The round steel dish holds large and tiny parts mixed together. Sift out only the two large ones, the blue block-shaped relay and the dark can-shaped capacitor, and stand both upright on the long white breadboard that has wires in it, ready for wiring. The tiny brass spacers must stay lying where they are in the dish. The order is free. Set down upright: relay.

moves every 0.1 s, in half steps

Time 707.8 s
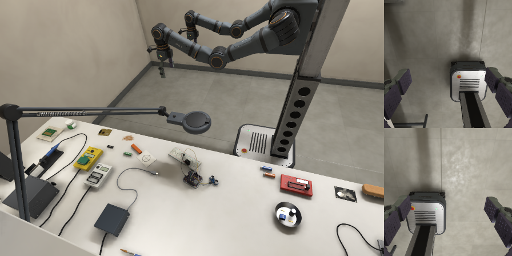C546 R489663607500600500534500594106e565623580 L453646505500600500534500594106e525617479

R503498498 L503498498
R503494498 L503494498
R503482498e497478502 L502482499e498480501
R502466499e497462502 L503466501e498462501
R502448499e497446502 L503448501e497446502
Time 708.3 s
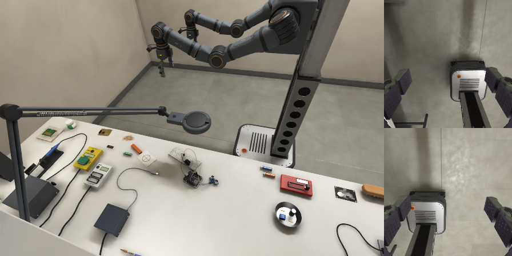C546 R489661607500600500534500594106e565621580 L452644505500600500534500594106e525615479

R504436500e495440503 L504436500e497440502
R504436500e495440503 L503436498e497438502
R502440499e497440502 L503442498e497440502
R502444499e496440500 L502444499e497440502
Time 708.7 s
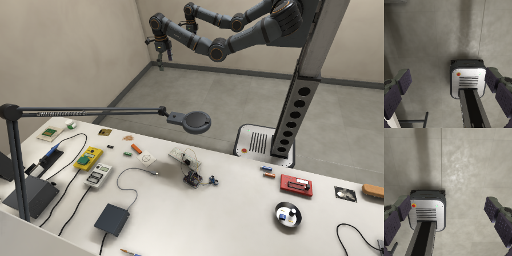C546 R489651607500600500534500594106e564612580 L453634505500600500534500594106e525606479

R502446499e496440500 L502446499e498442501
R502446499e497442502 L502446499e498442501
R503446498e497442502 L504446500e498444501
R503446498e497442502 L504446500e498442501
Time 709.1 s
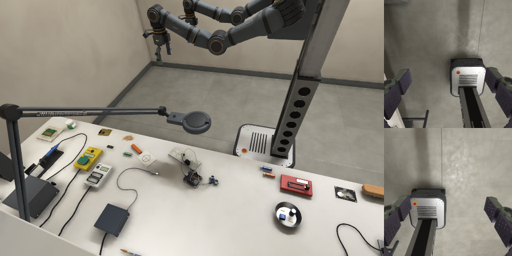C546 R489642607500600500534500594106e564603580 L453625505500600500534500594106e524597479

R504446500e497442502 L504446500e498442501
R504452500e498442501 L502452499e498444501
R503464501e498448501 L502464499e500452500
hold
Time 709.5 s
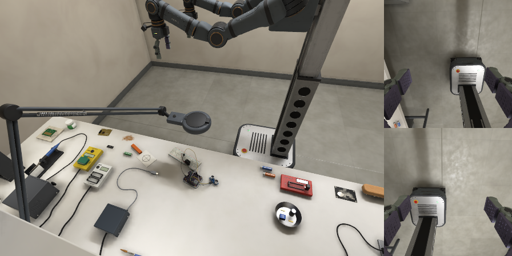C546 R489634607500600500534500594106e565595580 L452617505500600500534500594106e525589479

hold
R503496498
hold
hold
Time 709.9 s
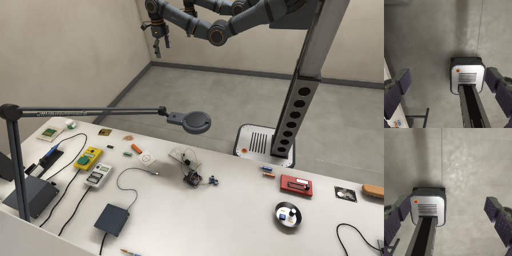C546 R489634607500600500534500594106e565593580 L452617505500600500534500594106e525587479

hold
L505516485500494504500
L508540470502486508500
L514568445504474514500
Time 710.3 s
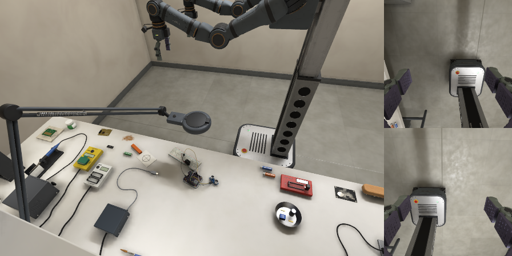C546 R489634607500600500534500594106e565593580 L453620502498600501530500596106e526590477

L522586427503468517500
L537592412501462518500
L551590405498460517500
L565580405496460514500
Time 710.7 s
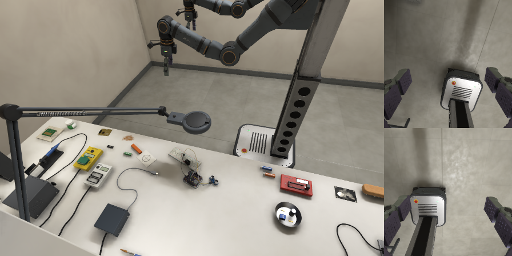C546 R489633607500600500534500594106e565593580 L457634490488599500511501599106e537607466

L576570405494460510500
L586560406492462507500
L594554406490462503500
L601546407488462503500
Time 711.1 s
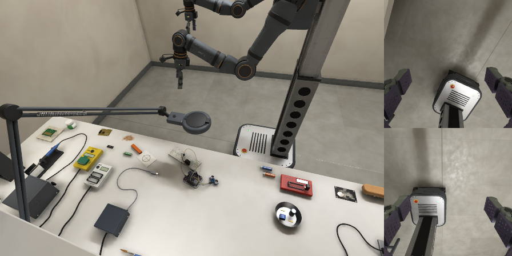C546 R489633607500600500534500594106e565593580 L472647472483598492485505599106e552618451

L604542407487462501500
L607536410484462500500
L609532409482462497500
L610528406479462496500
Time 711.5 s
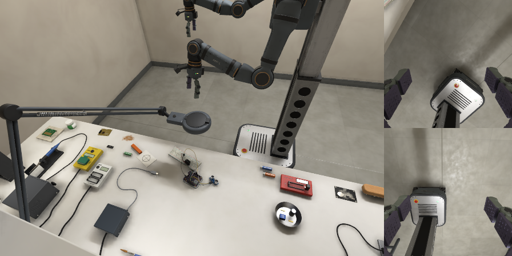C546 R489633606500600500534500594106e564593580 L490653456485597480464513592106e567621435

L609526404477464497500
L607524401475464496500
L603522399472466495500
L595518396469470495500
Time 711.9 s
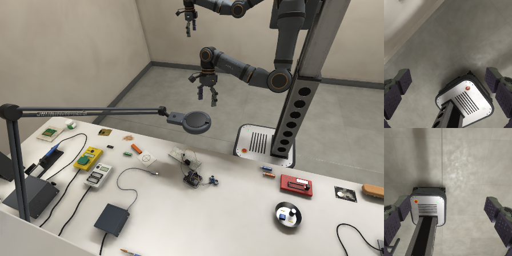C546 R489633606500600500534500594106e564593580 L505657442491594466448524582106e579616418

L583514401469474495500
L564508412472478495500
L546502432479484496500
L526498457486490496500
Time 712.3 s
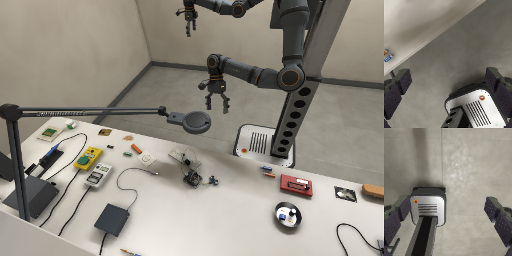C546 R489633606500600500534500594106e564593580 L517659426499587451438538569106e583607406

hold
hold
L503498498498500501500
hold
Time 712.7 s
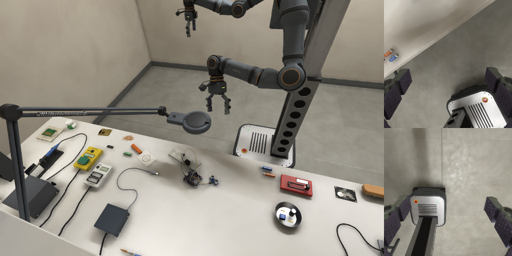C546 R489633606500600500534500594106e564593580 L518659424500586449438540567106e583606405

L504498500
hold
R503502501 L503500501
R503514501e498512501 L503512501e498518504
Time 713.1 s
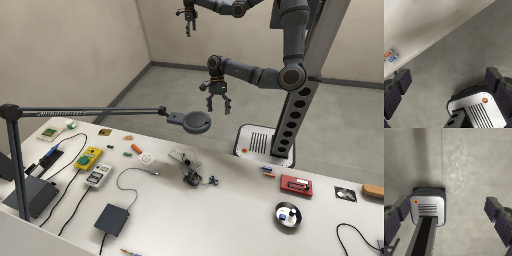C546 R489633606500600500534500594106e564593580 L518659424499586449438540567106e584606405

R503532501e498530501 L503530501e498536504
R503550501e498546501 L503550501e500554504
R503562501e500554500 L502562499e503564510
R503562501e500554500 L502562499e504566511
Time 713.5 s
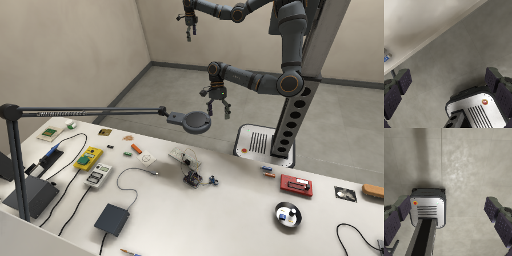C546 R489642606500600500534500594106e564599580 L518668424499586449438540567106e584613405

R503558501e500552500 L503558501e502562508
R503554501e498552501 L503554501e500558504
R503552501e498552501 L503552501e499558503
R503548501e498552501 L502548499e495554499
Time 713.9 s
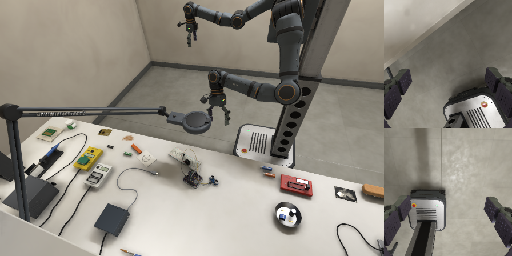C546 R489652606500600500534500594106e565609580 L518678424499586449438540567106e585623406

R503536501e497546502 L502536499e492544493
R503520501
hold
hold
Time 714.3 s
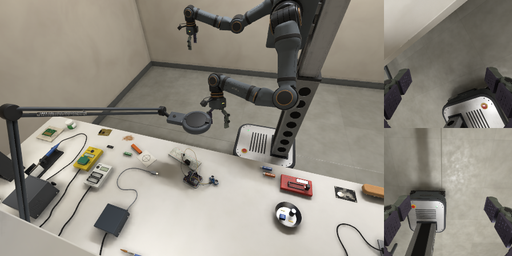C546 R489656606500600500534500594106e564615580 L518681424499586449438540567106e584628404

L503498501
hold
hold
L512498477495496499460
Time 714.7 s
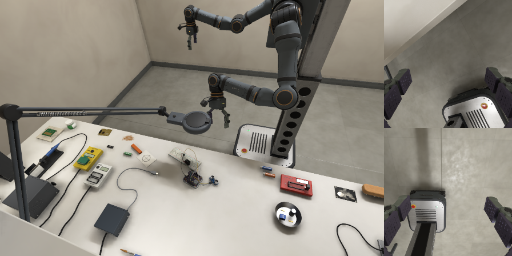C546 R489656606500600500534500594106e564615580 L518681424499586449438540567106e584628405

L525498451487492498460
L542494418476486495460
L554490394468482493460
L564484379463478492460
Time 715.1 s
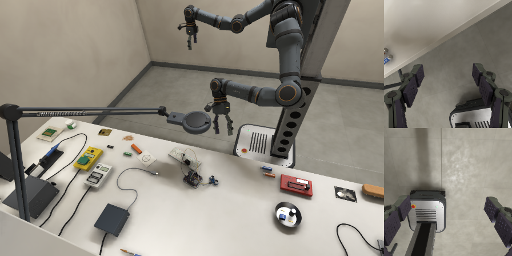C546 R489656606500600500534500594106e564615580 L524681410506578438434550556068e582619397

L569482376460476491460
L570480378459474489465
L572480382460472486500
L575480382460470486500
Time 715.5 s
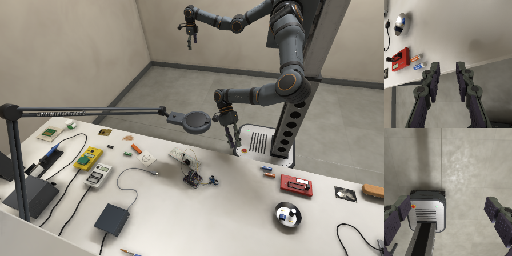C546 R489656606500600500534500594106e564615580 L535679389521561423431564533026e577603388

L578480383461470488500
L581480384461470488500
L581480384462470490500
L583480385463466492500
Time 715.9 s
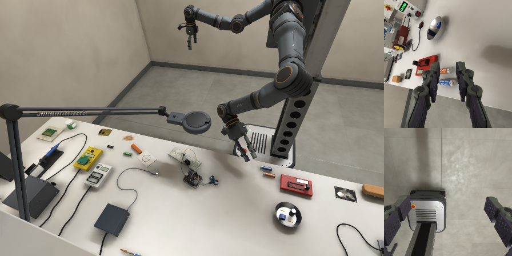C546 R489656606500600500534500594106e564615580 L548676370537541417432573505026e574595386

L583478387465464495500
L574478392468462500500
L565480400471460503500
L553482412476458510500
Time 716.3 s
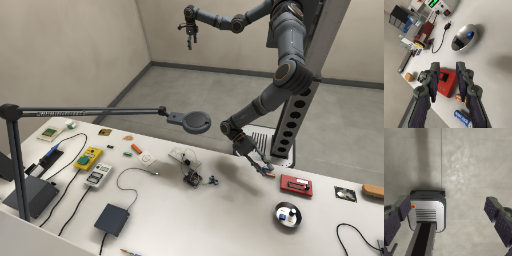C546 R489656606500600500534500594106e564615580 L558673353553527420433572480026e573591385

L543486422481458516500
L531488434484458521500
L520492442486460524500
L510496450488460528500
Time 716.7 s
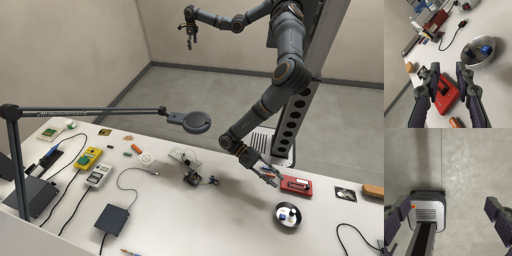C546 R489656606500600500534500594106e564615580 L563672340570527434434560454026e571591385

L507500457489462529500
L503502461491464533500
L500504465491464533500
L497502467494464534500
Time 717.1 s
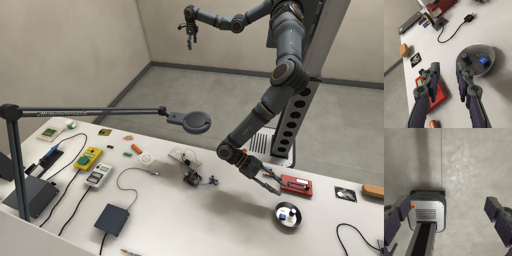C546 R489656606500600500534500594106e564615580 L563672333577537449437545437026e570592386

L496504470494466534500
L497504471494466534500
L496504472492466535500
L497506474492466535500
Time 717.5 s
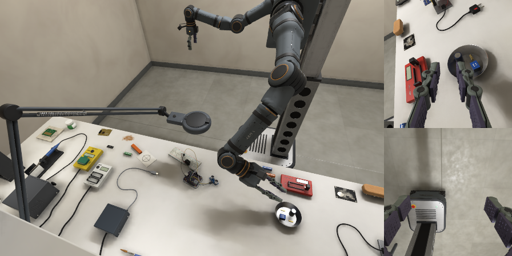C546 R489656606500600500534500594106e564615580 L562674328578552464444531423026e569593386

L497504474492466535500
L497504474493468536500
L498502476493468536500
L498502476494470534500
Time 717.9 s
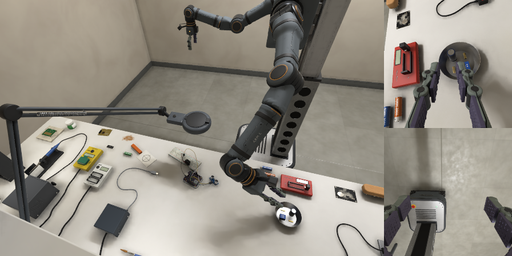C546 R489656606500600500534500594106e564615580 L561675323572566477455518412026e568594387

L497502479495470531500
L500504484494476526500
L500502488496482521500
hold
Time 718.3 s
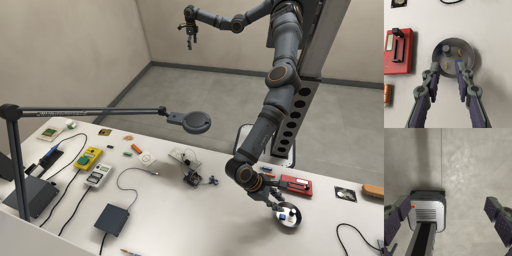C546 R489656606500600500534500594106e564615580 L561676320564575485466510407026e567596388

L502498499499496505500
hold
hold
hold
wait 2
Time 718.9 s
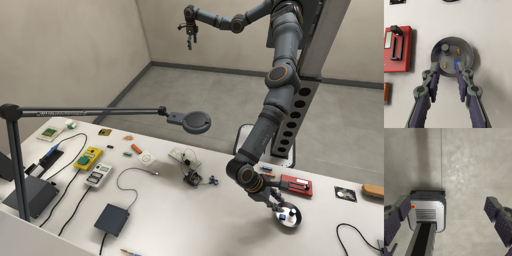C546 R489656606500600500534500594106e564615580 L560676320563576485466509406026e567596388

L519504501495500496500
L537512499491502492500
L550522499486504487500
L552528498482506485500
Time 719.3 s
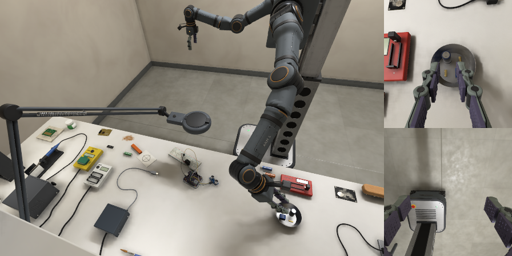C546 R489656606500600500534500594106e564615580 L565678319566573481466507406026e569596387

L549532497482506485500
L544532495483506487500
L535528496488504491500
L526522497
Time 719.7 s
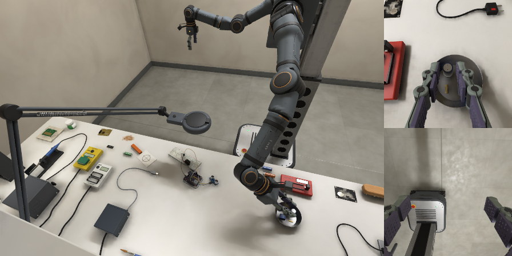C546 R489656606500600500534500594106e564615580 L572684318571565472463500407026e572601388

L515514498
hold
hold
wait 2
L504496502
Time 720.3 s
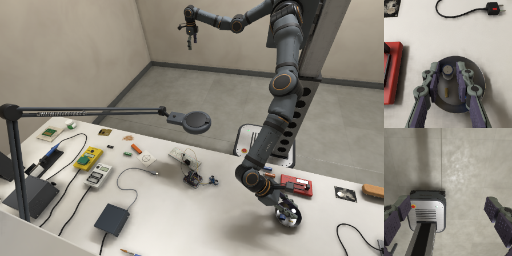C546 R489656606500600500534500594106e564615580 L574686318571564471463500407026e572604389

L504496502500500500474
hold
hold
hold
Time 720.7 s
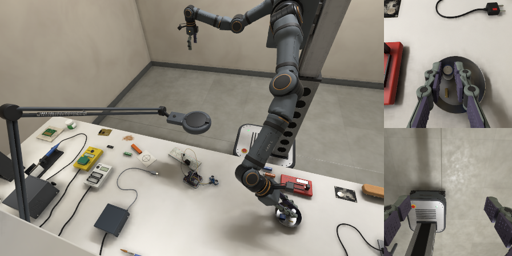C546 R489656606500600500534500594106e564615580 L574686318571564471463500407018e573604389

hold
hold
hold
L501486502
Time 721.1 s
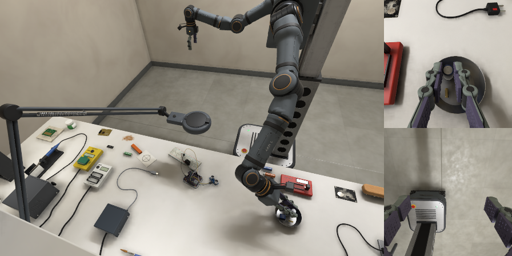C546 R489656606500600500534500594106e564615580 L574686318571564472463500407017e573604389

L499474503500498500500
L495458503502496496500
L491450505504494495500
L488450507
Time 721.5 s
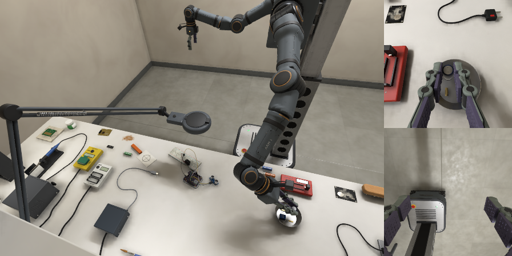C546 R489656606500600500534500594106e564615580 L572680318573563474465502406017e572600388

L488456507502496496500
L492470507
hold
hold
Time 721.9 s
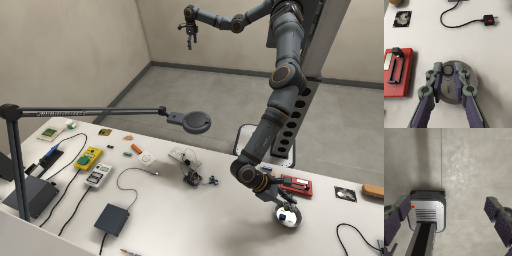C546 R489656606500600500534500594106e564615580 L570675318574563475466503406017e571595387

hold
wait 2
L497496506497506495500
L490494510494512490500
L480492517490522483500
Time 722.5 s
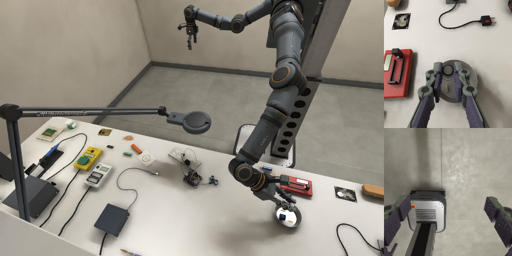C546 R489656606500600500534500594106e564615580 L569675319575559471462502407017e571595387

L475488524485528479500
L470488529481534476500
L471486533481536476500
L472484535480538477500
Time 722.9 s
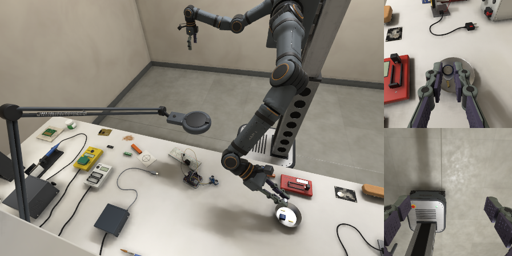C546 R489656606500600500534500594106e564615580 L564674324575545451445499417017e570592386

L473484537481538479500
L474482538482538481500
L472480539483540482500
L472480544483542482500
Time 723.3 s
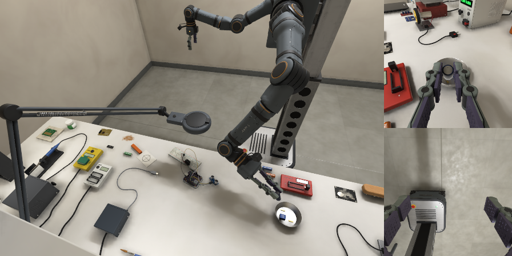C546 R489656606500600500534500594106e564615580 L559671330565530430427498432017e570590385

L470480548484542484500
L467482554486544487500
L459482561490544490500
L447488572495546491500
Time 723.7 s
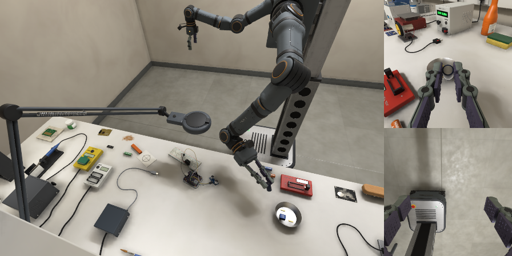C546 R489656606500600500534500594106e564615580 L553669338549520415413499450017e570589385

L435492584500546496500
L424502593506544499500
L416508598512542500500
L410516603517540502500
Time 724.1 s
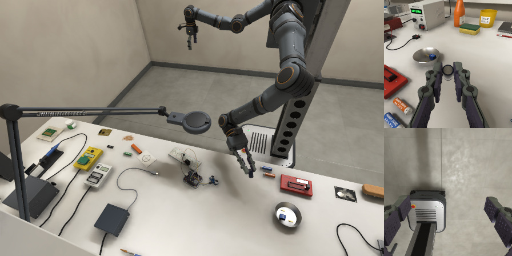C546 R489656606500600500534500594106e564615580 L541669353526522406403502474017e575595386

L408522604518538503500
L408530604517532502500
L411534605514528501500
L412532607512522500500
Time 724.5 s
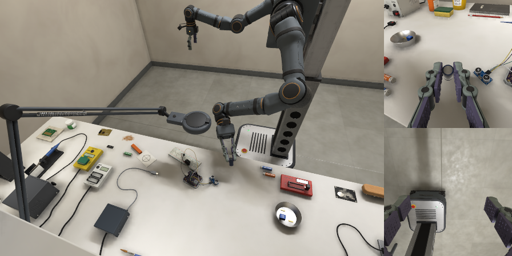C546 R489656606500600500534500594106e564615580 L526674370508532405400503493017e584614393

L410526608510518501500
L405518606510514501500
L400512602510510501500
L394504596510506501500
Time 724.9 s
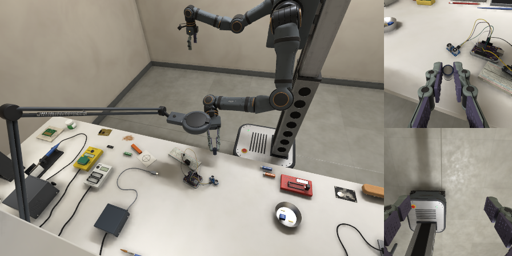C546 R489656606500600500534500594106e564615580 L508678390500538407400502501017e583635412

L390498589510502501500
L382494580513502502500
L376494570516500504500
L370498550519500505500
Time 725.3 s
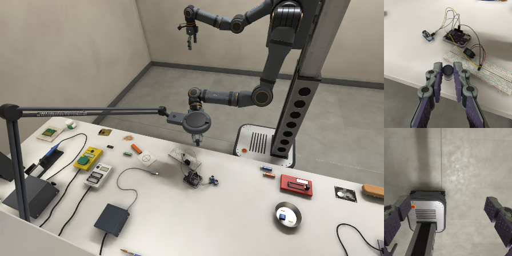C546 R489656607500600500534500594106e564615580 L488677403500544410400501501017e569642431

L368504528520500507500
L378514497522498506500
L392524470525498504500
L421526451526496501500
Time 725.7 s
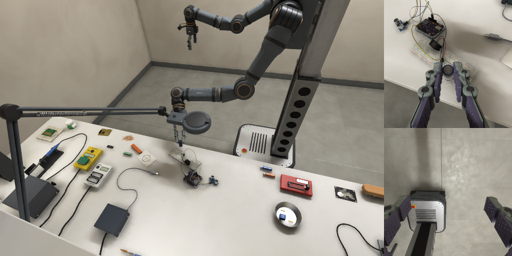C546 R489656607500600500534500594106e565615580 L470679404500552415400499499017e550637439

L448524447525494499500
L472518456522494499500
L488512468518494499500
hold
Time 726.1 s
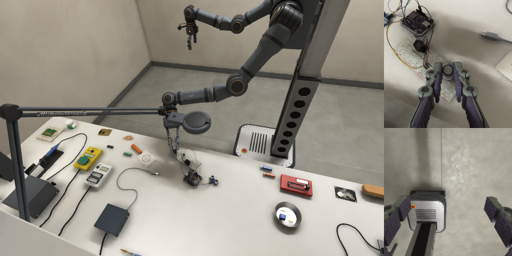C546 R489656606500600500534500594106e565615580 L462683395504563423400500494017e540630438

L500500493
hold
hold
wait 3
L505494501
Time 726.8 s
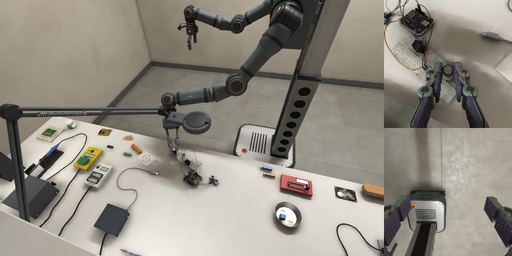C546 R489656606500600500534500594106e565615580 L462683395505564424400500494017e540629437

hold
hold
hold
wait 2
L503500498
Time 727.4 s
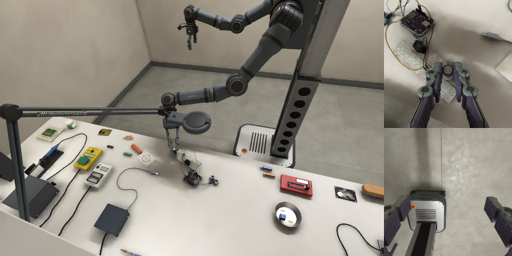C546 R489656606500600500534500594106e565615580 L462683395505564424400500494017e540629437

L502502496
L501504495
L502504496
L502502499
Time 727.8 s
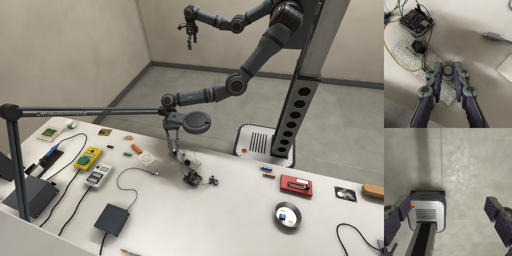C546 R489656606500600500534500594106e565615580 L462684394505564424400500494017e540629437

L503502501
L503502501
hold
hold
hold
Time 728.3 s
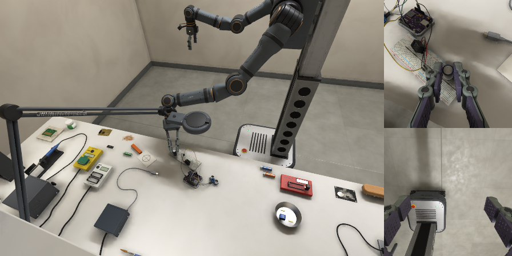C546 R489656607500600500534500594106e565615580 L462684394505564423400500494017e539629437

L503500501500500500511
hold
hold
hold
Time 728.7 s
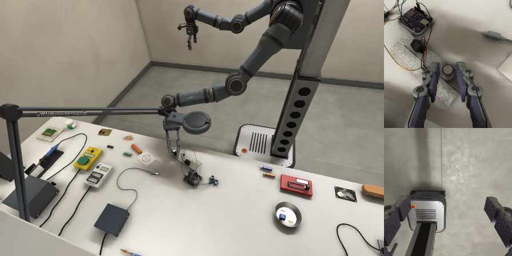C546 R489656606500600500534500594106e565615580 L462685394505564423400500494028e539629438

hold
hold
hold
L503494510496504500500
L503490521489510502500
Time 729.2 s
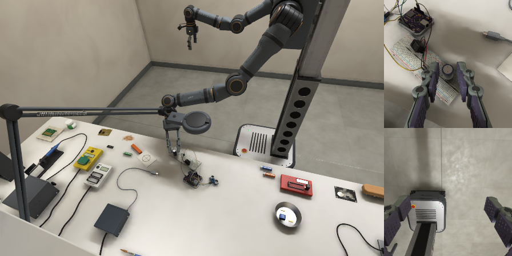C546 R489656606500600500534500594106e565615580 L462685394504563423400500495028e539629438

L505480544482518506500
L512472560479522508500
L539470563482520508500
L574476552488514507500
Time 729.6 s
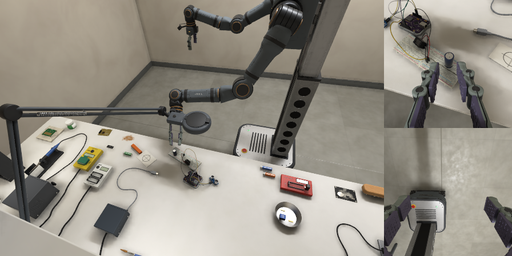C546 R489656607500600500534500594106e565615580 L464681402493556417400496506028e548636439

L609488525495506503500
L631500498497500499500
L639508472498494497500
L639512456497490495500
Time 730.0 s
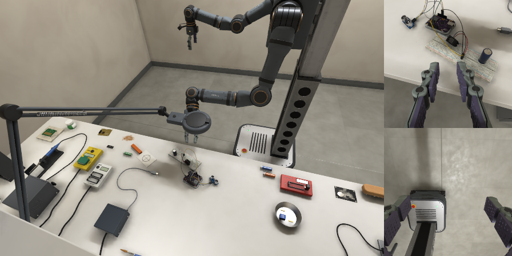C546 R489656606500600500534500594106e564615580 L486681403491554416400496508028e567641430

L635510442495488496500
L632506433495488496500
L626498422493486495500
L621488414490484494500
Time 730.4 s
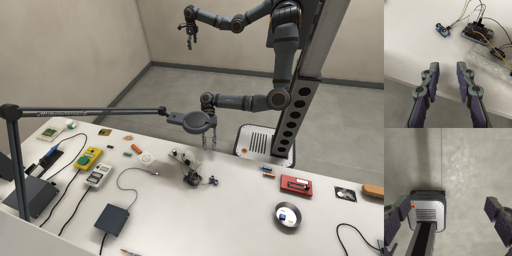C546 R489656606500600500534500594106e564615580 L507682391497551414400498502028e581635412

L614478406485482495500
L609470402483480494500
L606462399479478491500
L603454399474476492500
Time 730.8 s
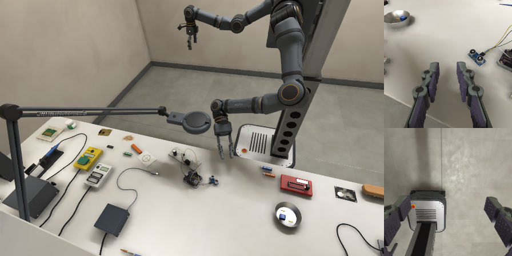C546 R489656606500600500534500594106e564615580 L525678375508542410400501492028e584617395

L599450396472474491500
L597450395470472492500
L594454392470468492500
L592460388473464493500
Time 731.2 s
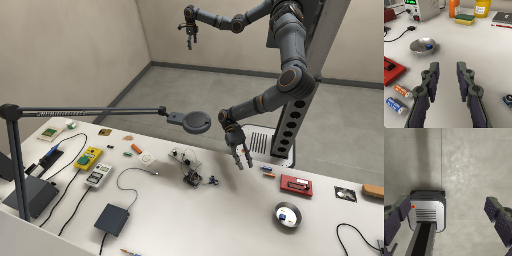C546 R489656606500600500534500594106e564615580 L540671357523526406403502476028e577598386

L586472385479458496500
L578482388487454501500
L564492398496452509500
L549500414504452514500
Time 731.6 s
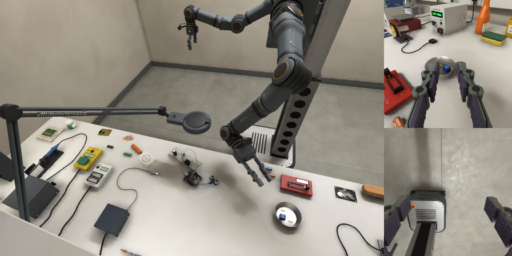C546 R489656606500600500534500594106e564615580 L552669338546520414412499453028e571590385

L531506429511454519500
L518512443517456520500
L508514454519460524500
L505516460522462526500
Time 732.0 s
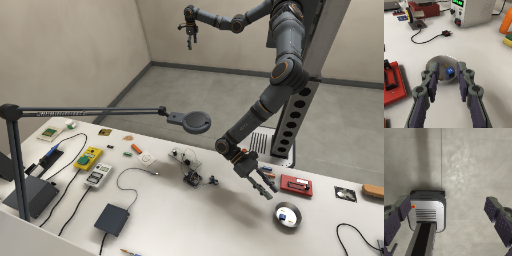C546 R489656606500600500534500594106e564615580 L555672329563534430427495432028e570591386

L502514467522464529500
L498512469522466529500
L498512473522468529500
L502512476523468531500
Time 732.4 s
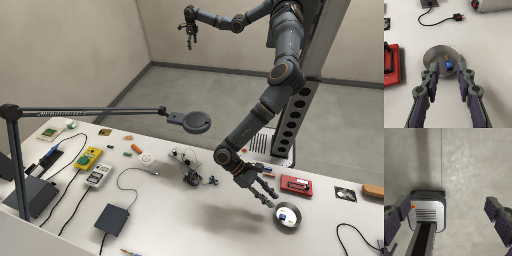C546 R489656606500600500534500594106e564615580 L554674324569550448442495419028e569593386

L503510477524470533500
L505508481522470534500
L506506483519472533500
L506506487516474532500
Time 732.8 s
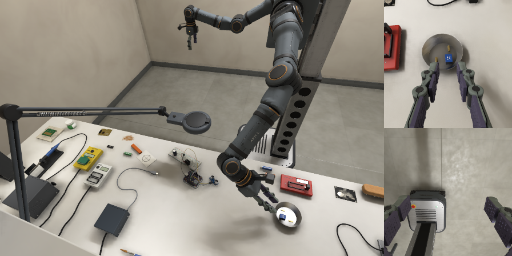C546 R489656606500600500534500594106e564615580 L555676320565569468458497409028e567594387

L506504490513480527500
L505502493510486522500
hold
hold
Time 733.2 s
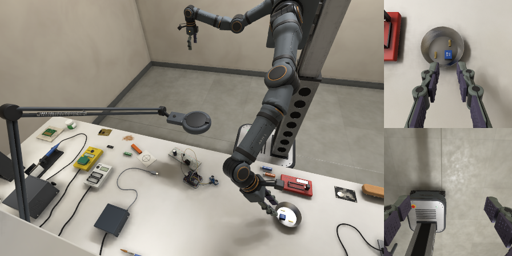C546 R489656606500600500534500594106e564615580 L555677318558579480468499405028e567596388

L504498502
hold
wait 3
L505496504
L505496504500498500500
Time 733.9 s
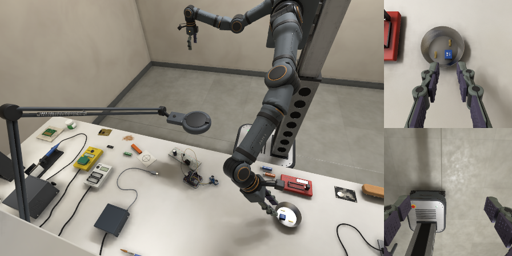C546 R489656606500600500534500594106e564615580 L555677318558579480468499405028e567595388

hold
hold
hold
hold
L512500500500502500493
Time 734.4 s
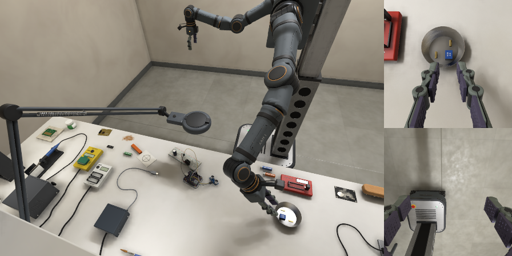C546 R489656606500600500534500594106e564615580 L555677318558579480469499405028e566596388

L520506498497502499500
L529512495496502500500
L534518492493502500500
L536524491493502500500
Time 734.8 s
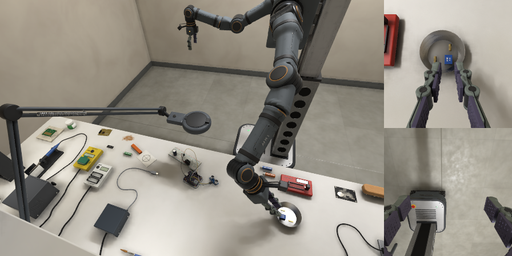C546 R489656606500600500534500594106e564615580 L559679317558579478468497405021e568595387

L534528492492502498500
L531530494492502498500
L525530495
L519526496496502500500
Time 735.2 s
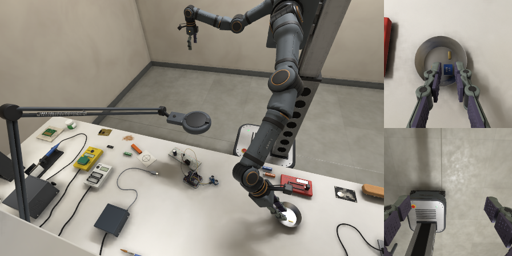C546 R489656606500600500534500594106e564615580 L564685315559577474467493406021e570600388

L513520499
L509510499
hold
hold
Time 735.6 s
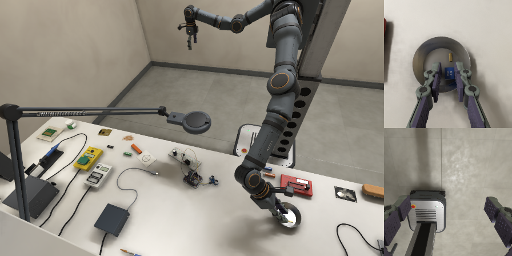C546 R489656606500600500534500594106e564615580 L565688315558577473466493406021e570603390

hold
L504496502500500500479
hold
hold
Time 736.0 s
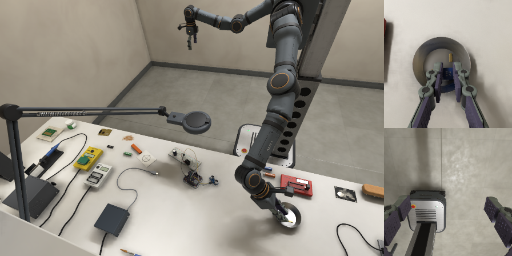C546 R489656606500600500534500594106e564615580 L565688315558577473466493406015e570603390

hold
hold
L501486502
L499476503
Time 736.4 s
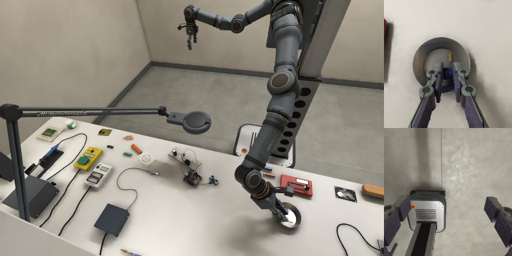C546 R489656606500600500534500594106e564615580 L565687315558577473466493406014e570603389

L494460506502498496500
L491452508504496495500
L486450508506494494500
L484454509
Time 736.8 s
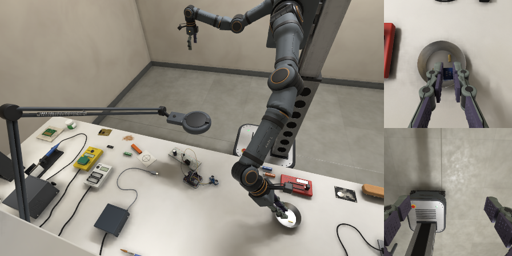C546 R489656606500600500534500594106e564615580 L563681315560576475467495406014e570597388

L491468508503496498500
L497482506
hold
hold
hold
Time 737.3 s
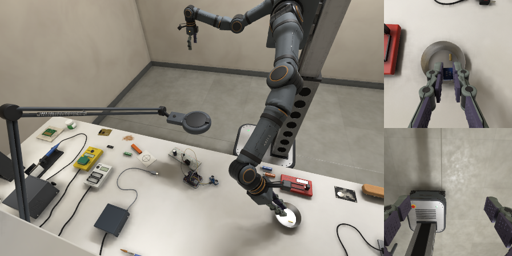C546 R489656606500600500534500594106e564615580 L562677316562575477469497405014e568595387

L500496507497506495500
L497494511495510487500
L493490516490518478500
L489488520485524474500
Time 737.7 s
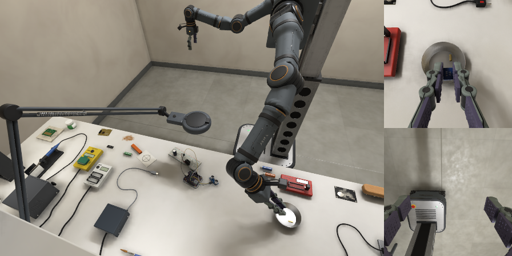C546 R489656606500600500534500594106e564615580 L561677317565571472464496407014e569595387

L487488526483530471500
L487486529482530469500
L489486532480532470500
L491484533479532473500
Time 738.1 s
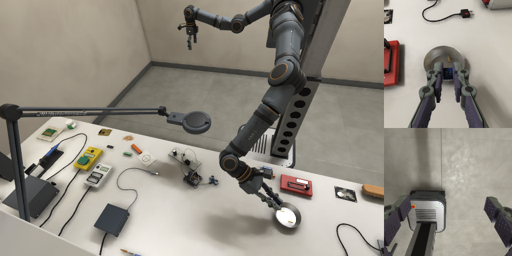C546 R489656606500600500534500594106e564615580 L558675321569555453447494415014e569593386

L492482535479534473500
L493480536480534474500
L492478537480536474500
L492476542481536476500
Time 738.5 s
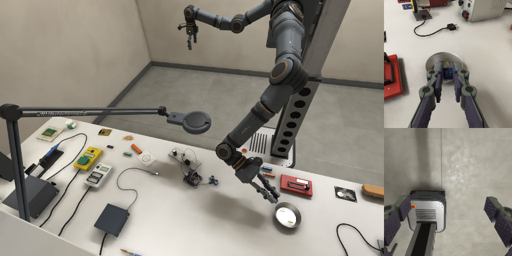C546 R489656606500600500534500594106e564615580 L557673326566540436432494427014e569590386

L488474546482538478500
L484474553483538480500
L476478562484540481500
L469482574489542485500
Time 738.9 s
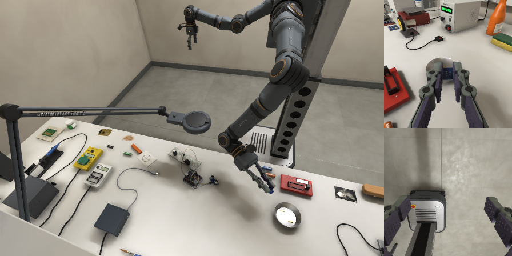C546 R489656606500600500534500594106e564615580 L553669335551523417415497447014e570589385

L453490587497544490500
L439496598504544495500
L425508606512542500500
L417516608516538504500
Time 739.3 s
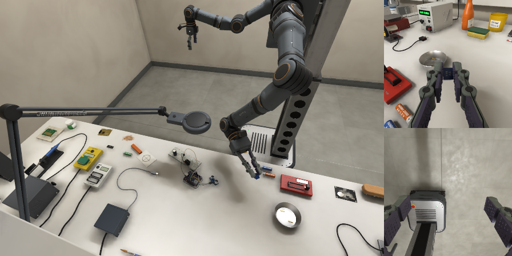C546 R489656606500600500534500594106e564615580 L545669349532521408405501467014e573592385

L414526608522534506500
L413532606522530506500
L411538602522526506500
L410538603520524507500
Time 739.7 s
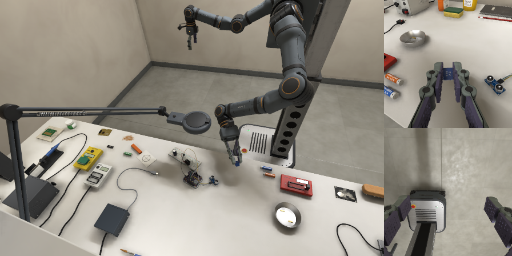C546 R489656606500600500534500594106e564615580 L529674369512534407401501487014e583610391

L405534604517520506500
L401526601514518504500
L398518599513514502500
L393510595510512501500
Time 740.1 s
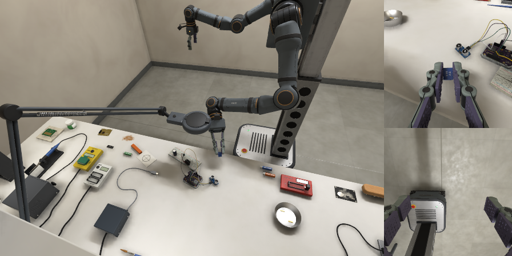C546 R489656606500600500534500594106e564615580 L515679384503541409400499496014e584631407

L387504589510508501500
L382500580511506503500
L376498570515504503500
L371500556518504503500
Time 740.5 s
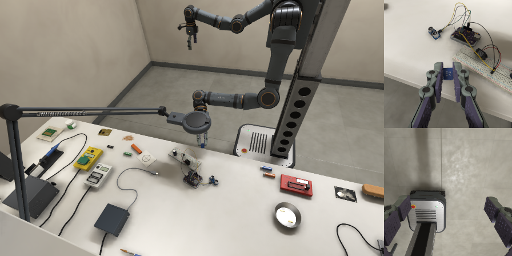C546 R489656606500600500534500594106e564615580 L497680398499546411400498500014e572641426

L365506539524502502500
L365514523530502504500
L383520506536498502500
L407524491539494503500
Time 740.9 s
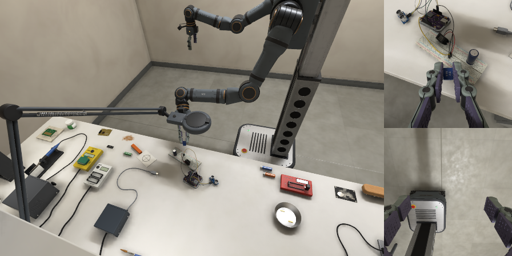C546 R489656607500600500534500594106e565615580 L472682404499559420400497499014e553638436

L437522483537492504500
L462516483534490503500
L481510488526492501500
L492504493517494502500
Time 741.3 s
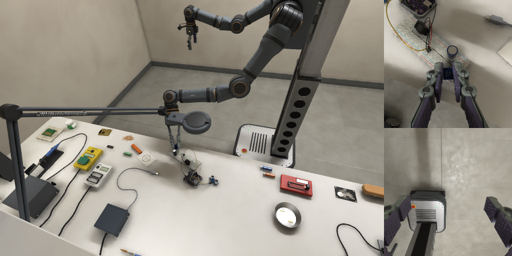C546 R489656606500600500534500594106e565615580 L463685402503574432400497492014e543631435

L496500498510496501500
L500498500
hold
hold
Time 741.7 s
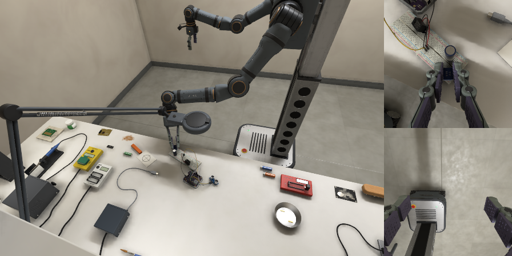C546 R489656606500600500534500594106e565615580 L463685401504577436400497491014e541630435

hold
hold
hold
L502498499
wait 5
L503498498
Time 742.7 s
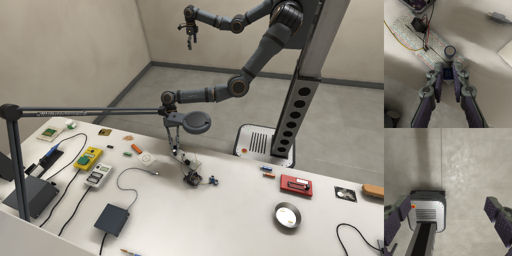C546 R489656606500600500534500594106e565615580 L462686401504577436400497491014e541629435

L504498495
L504500495
L502500496
L503500498
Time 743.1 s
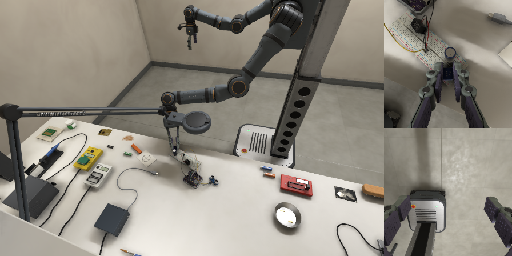C546 R489656606500600500534500594106e565615580 L463686400504577436400497491014e541629434

L503500501
hold
L503500501
hold
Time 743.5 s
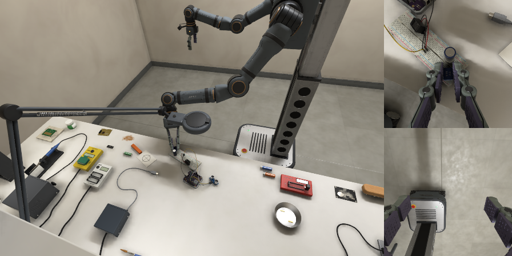C546 R489656606500600500534500594106e565615580 L463687400504577436400497491014e541629434

hold
hold
L503498501500500500512
hold
hold
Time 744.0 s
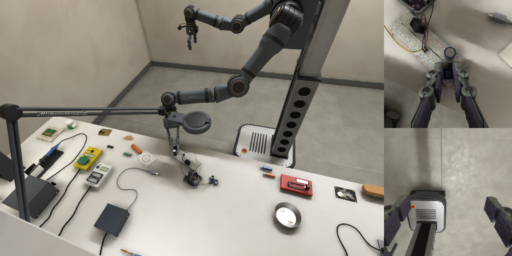C546 R489656606500600500534500594106e565615580 L462687400504577436400497491015e541629435

hold
hold
hold
hold
L503490512
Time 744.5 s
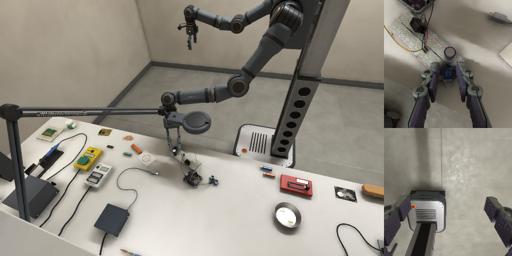C546 R489656606500600500534500594106e565615580 L462687400504577436400497491027e541629435

L501482530
L498468557
L493454580
L492446595
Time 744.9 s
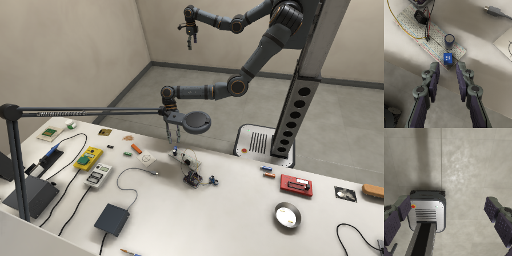C546 R489656606500600500534500594106e565615580 L462682409504577436400497491026e541630438

L491444600
L495452586
L495460568
L499474542
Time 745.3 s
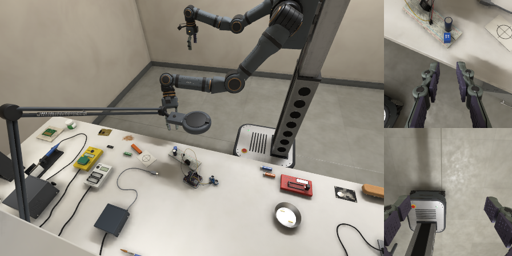C546 R489656607500600500534500594106e565615580 L460674424504577436400497491026e539631446

L501486522
hold
hold
hold
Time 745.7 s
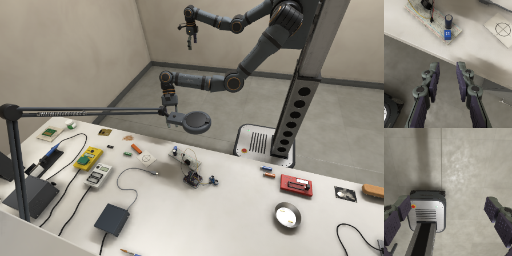C546 R489656606500600500534500594106e565615580 L460673425504577436400497491027e539631448

hold
hold
hold
hold
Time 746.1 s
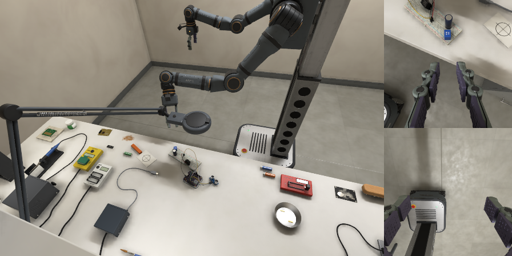C546 R489656607500600500534500594106e565615580 L460673425504577436400497491027e539631448

hold
hold
hold
hold
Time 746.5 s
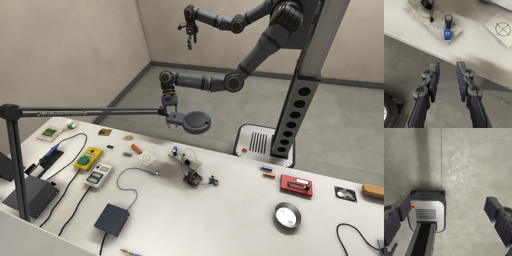C546 R489656607500600500534500594106e565615580 L460673425504577436400497491027e539631448

done
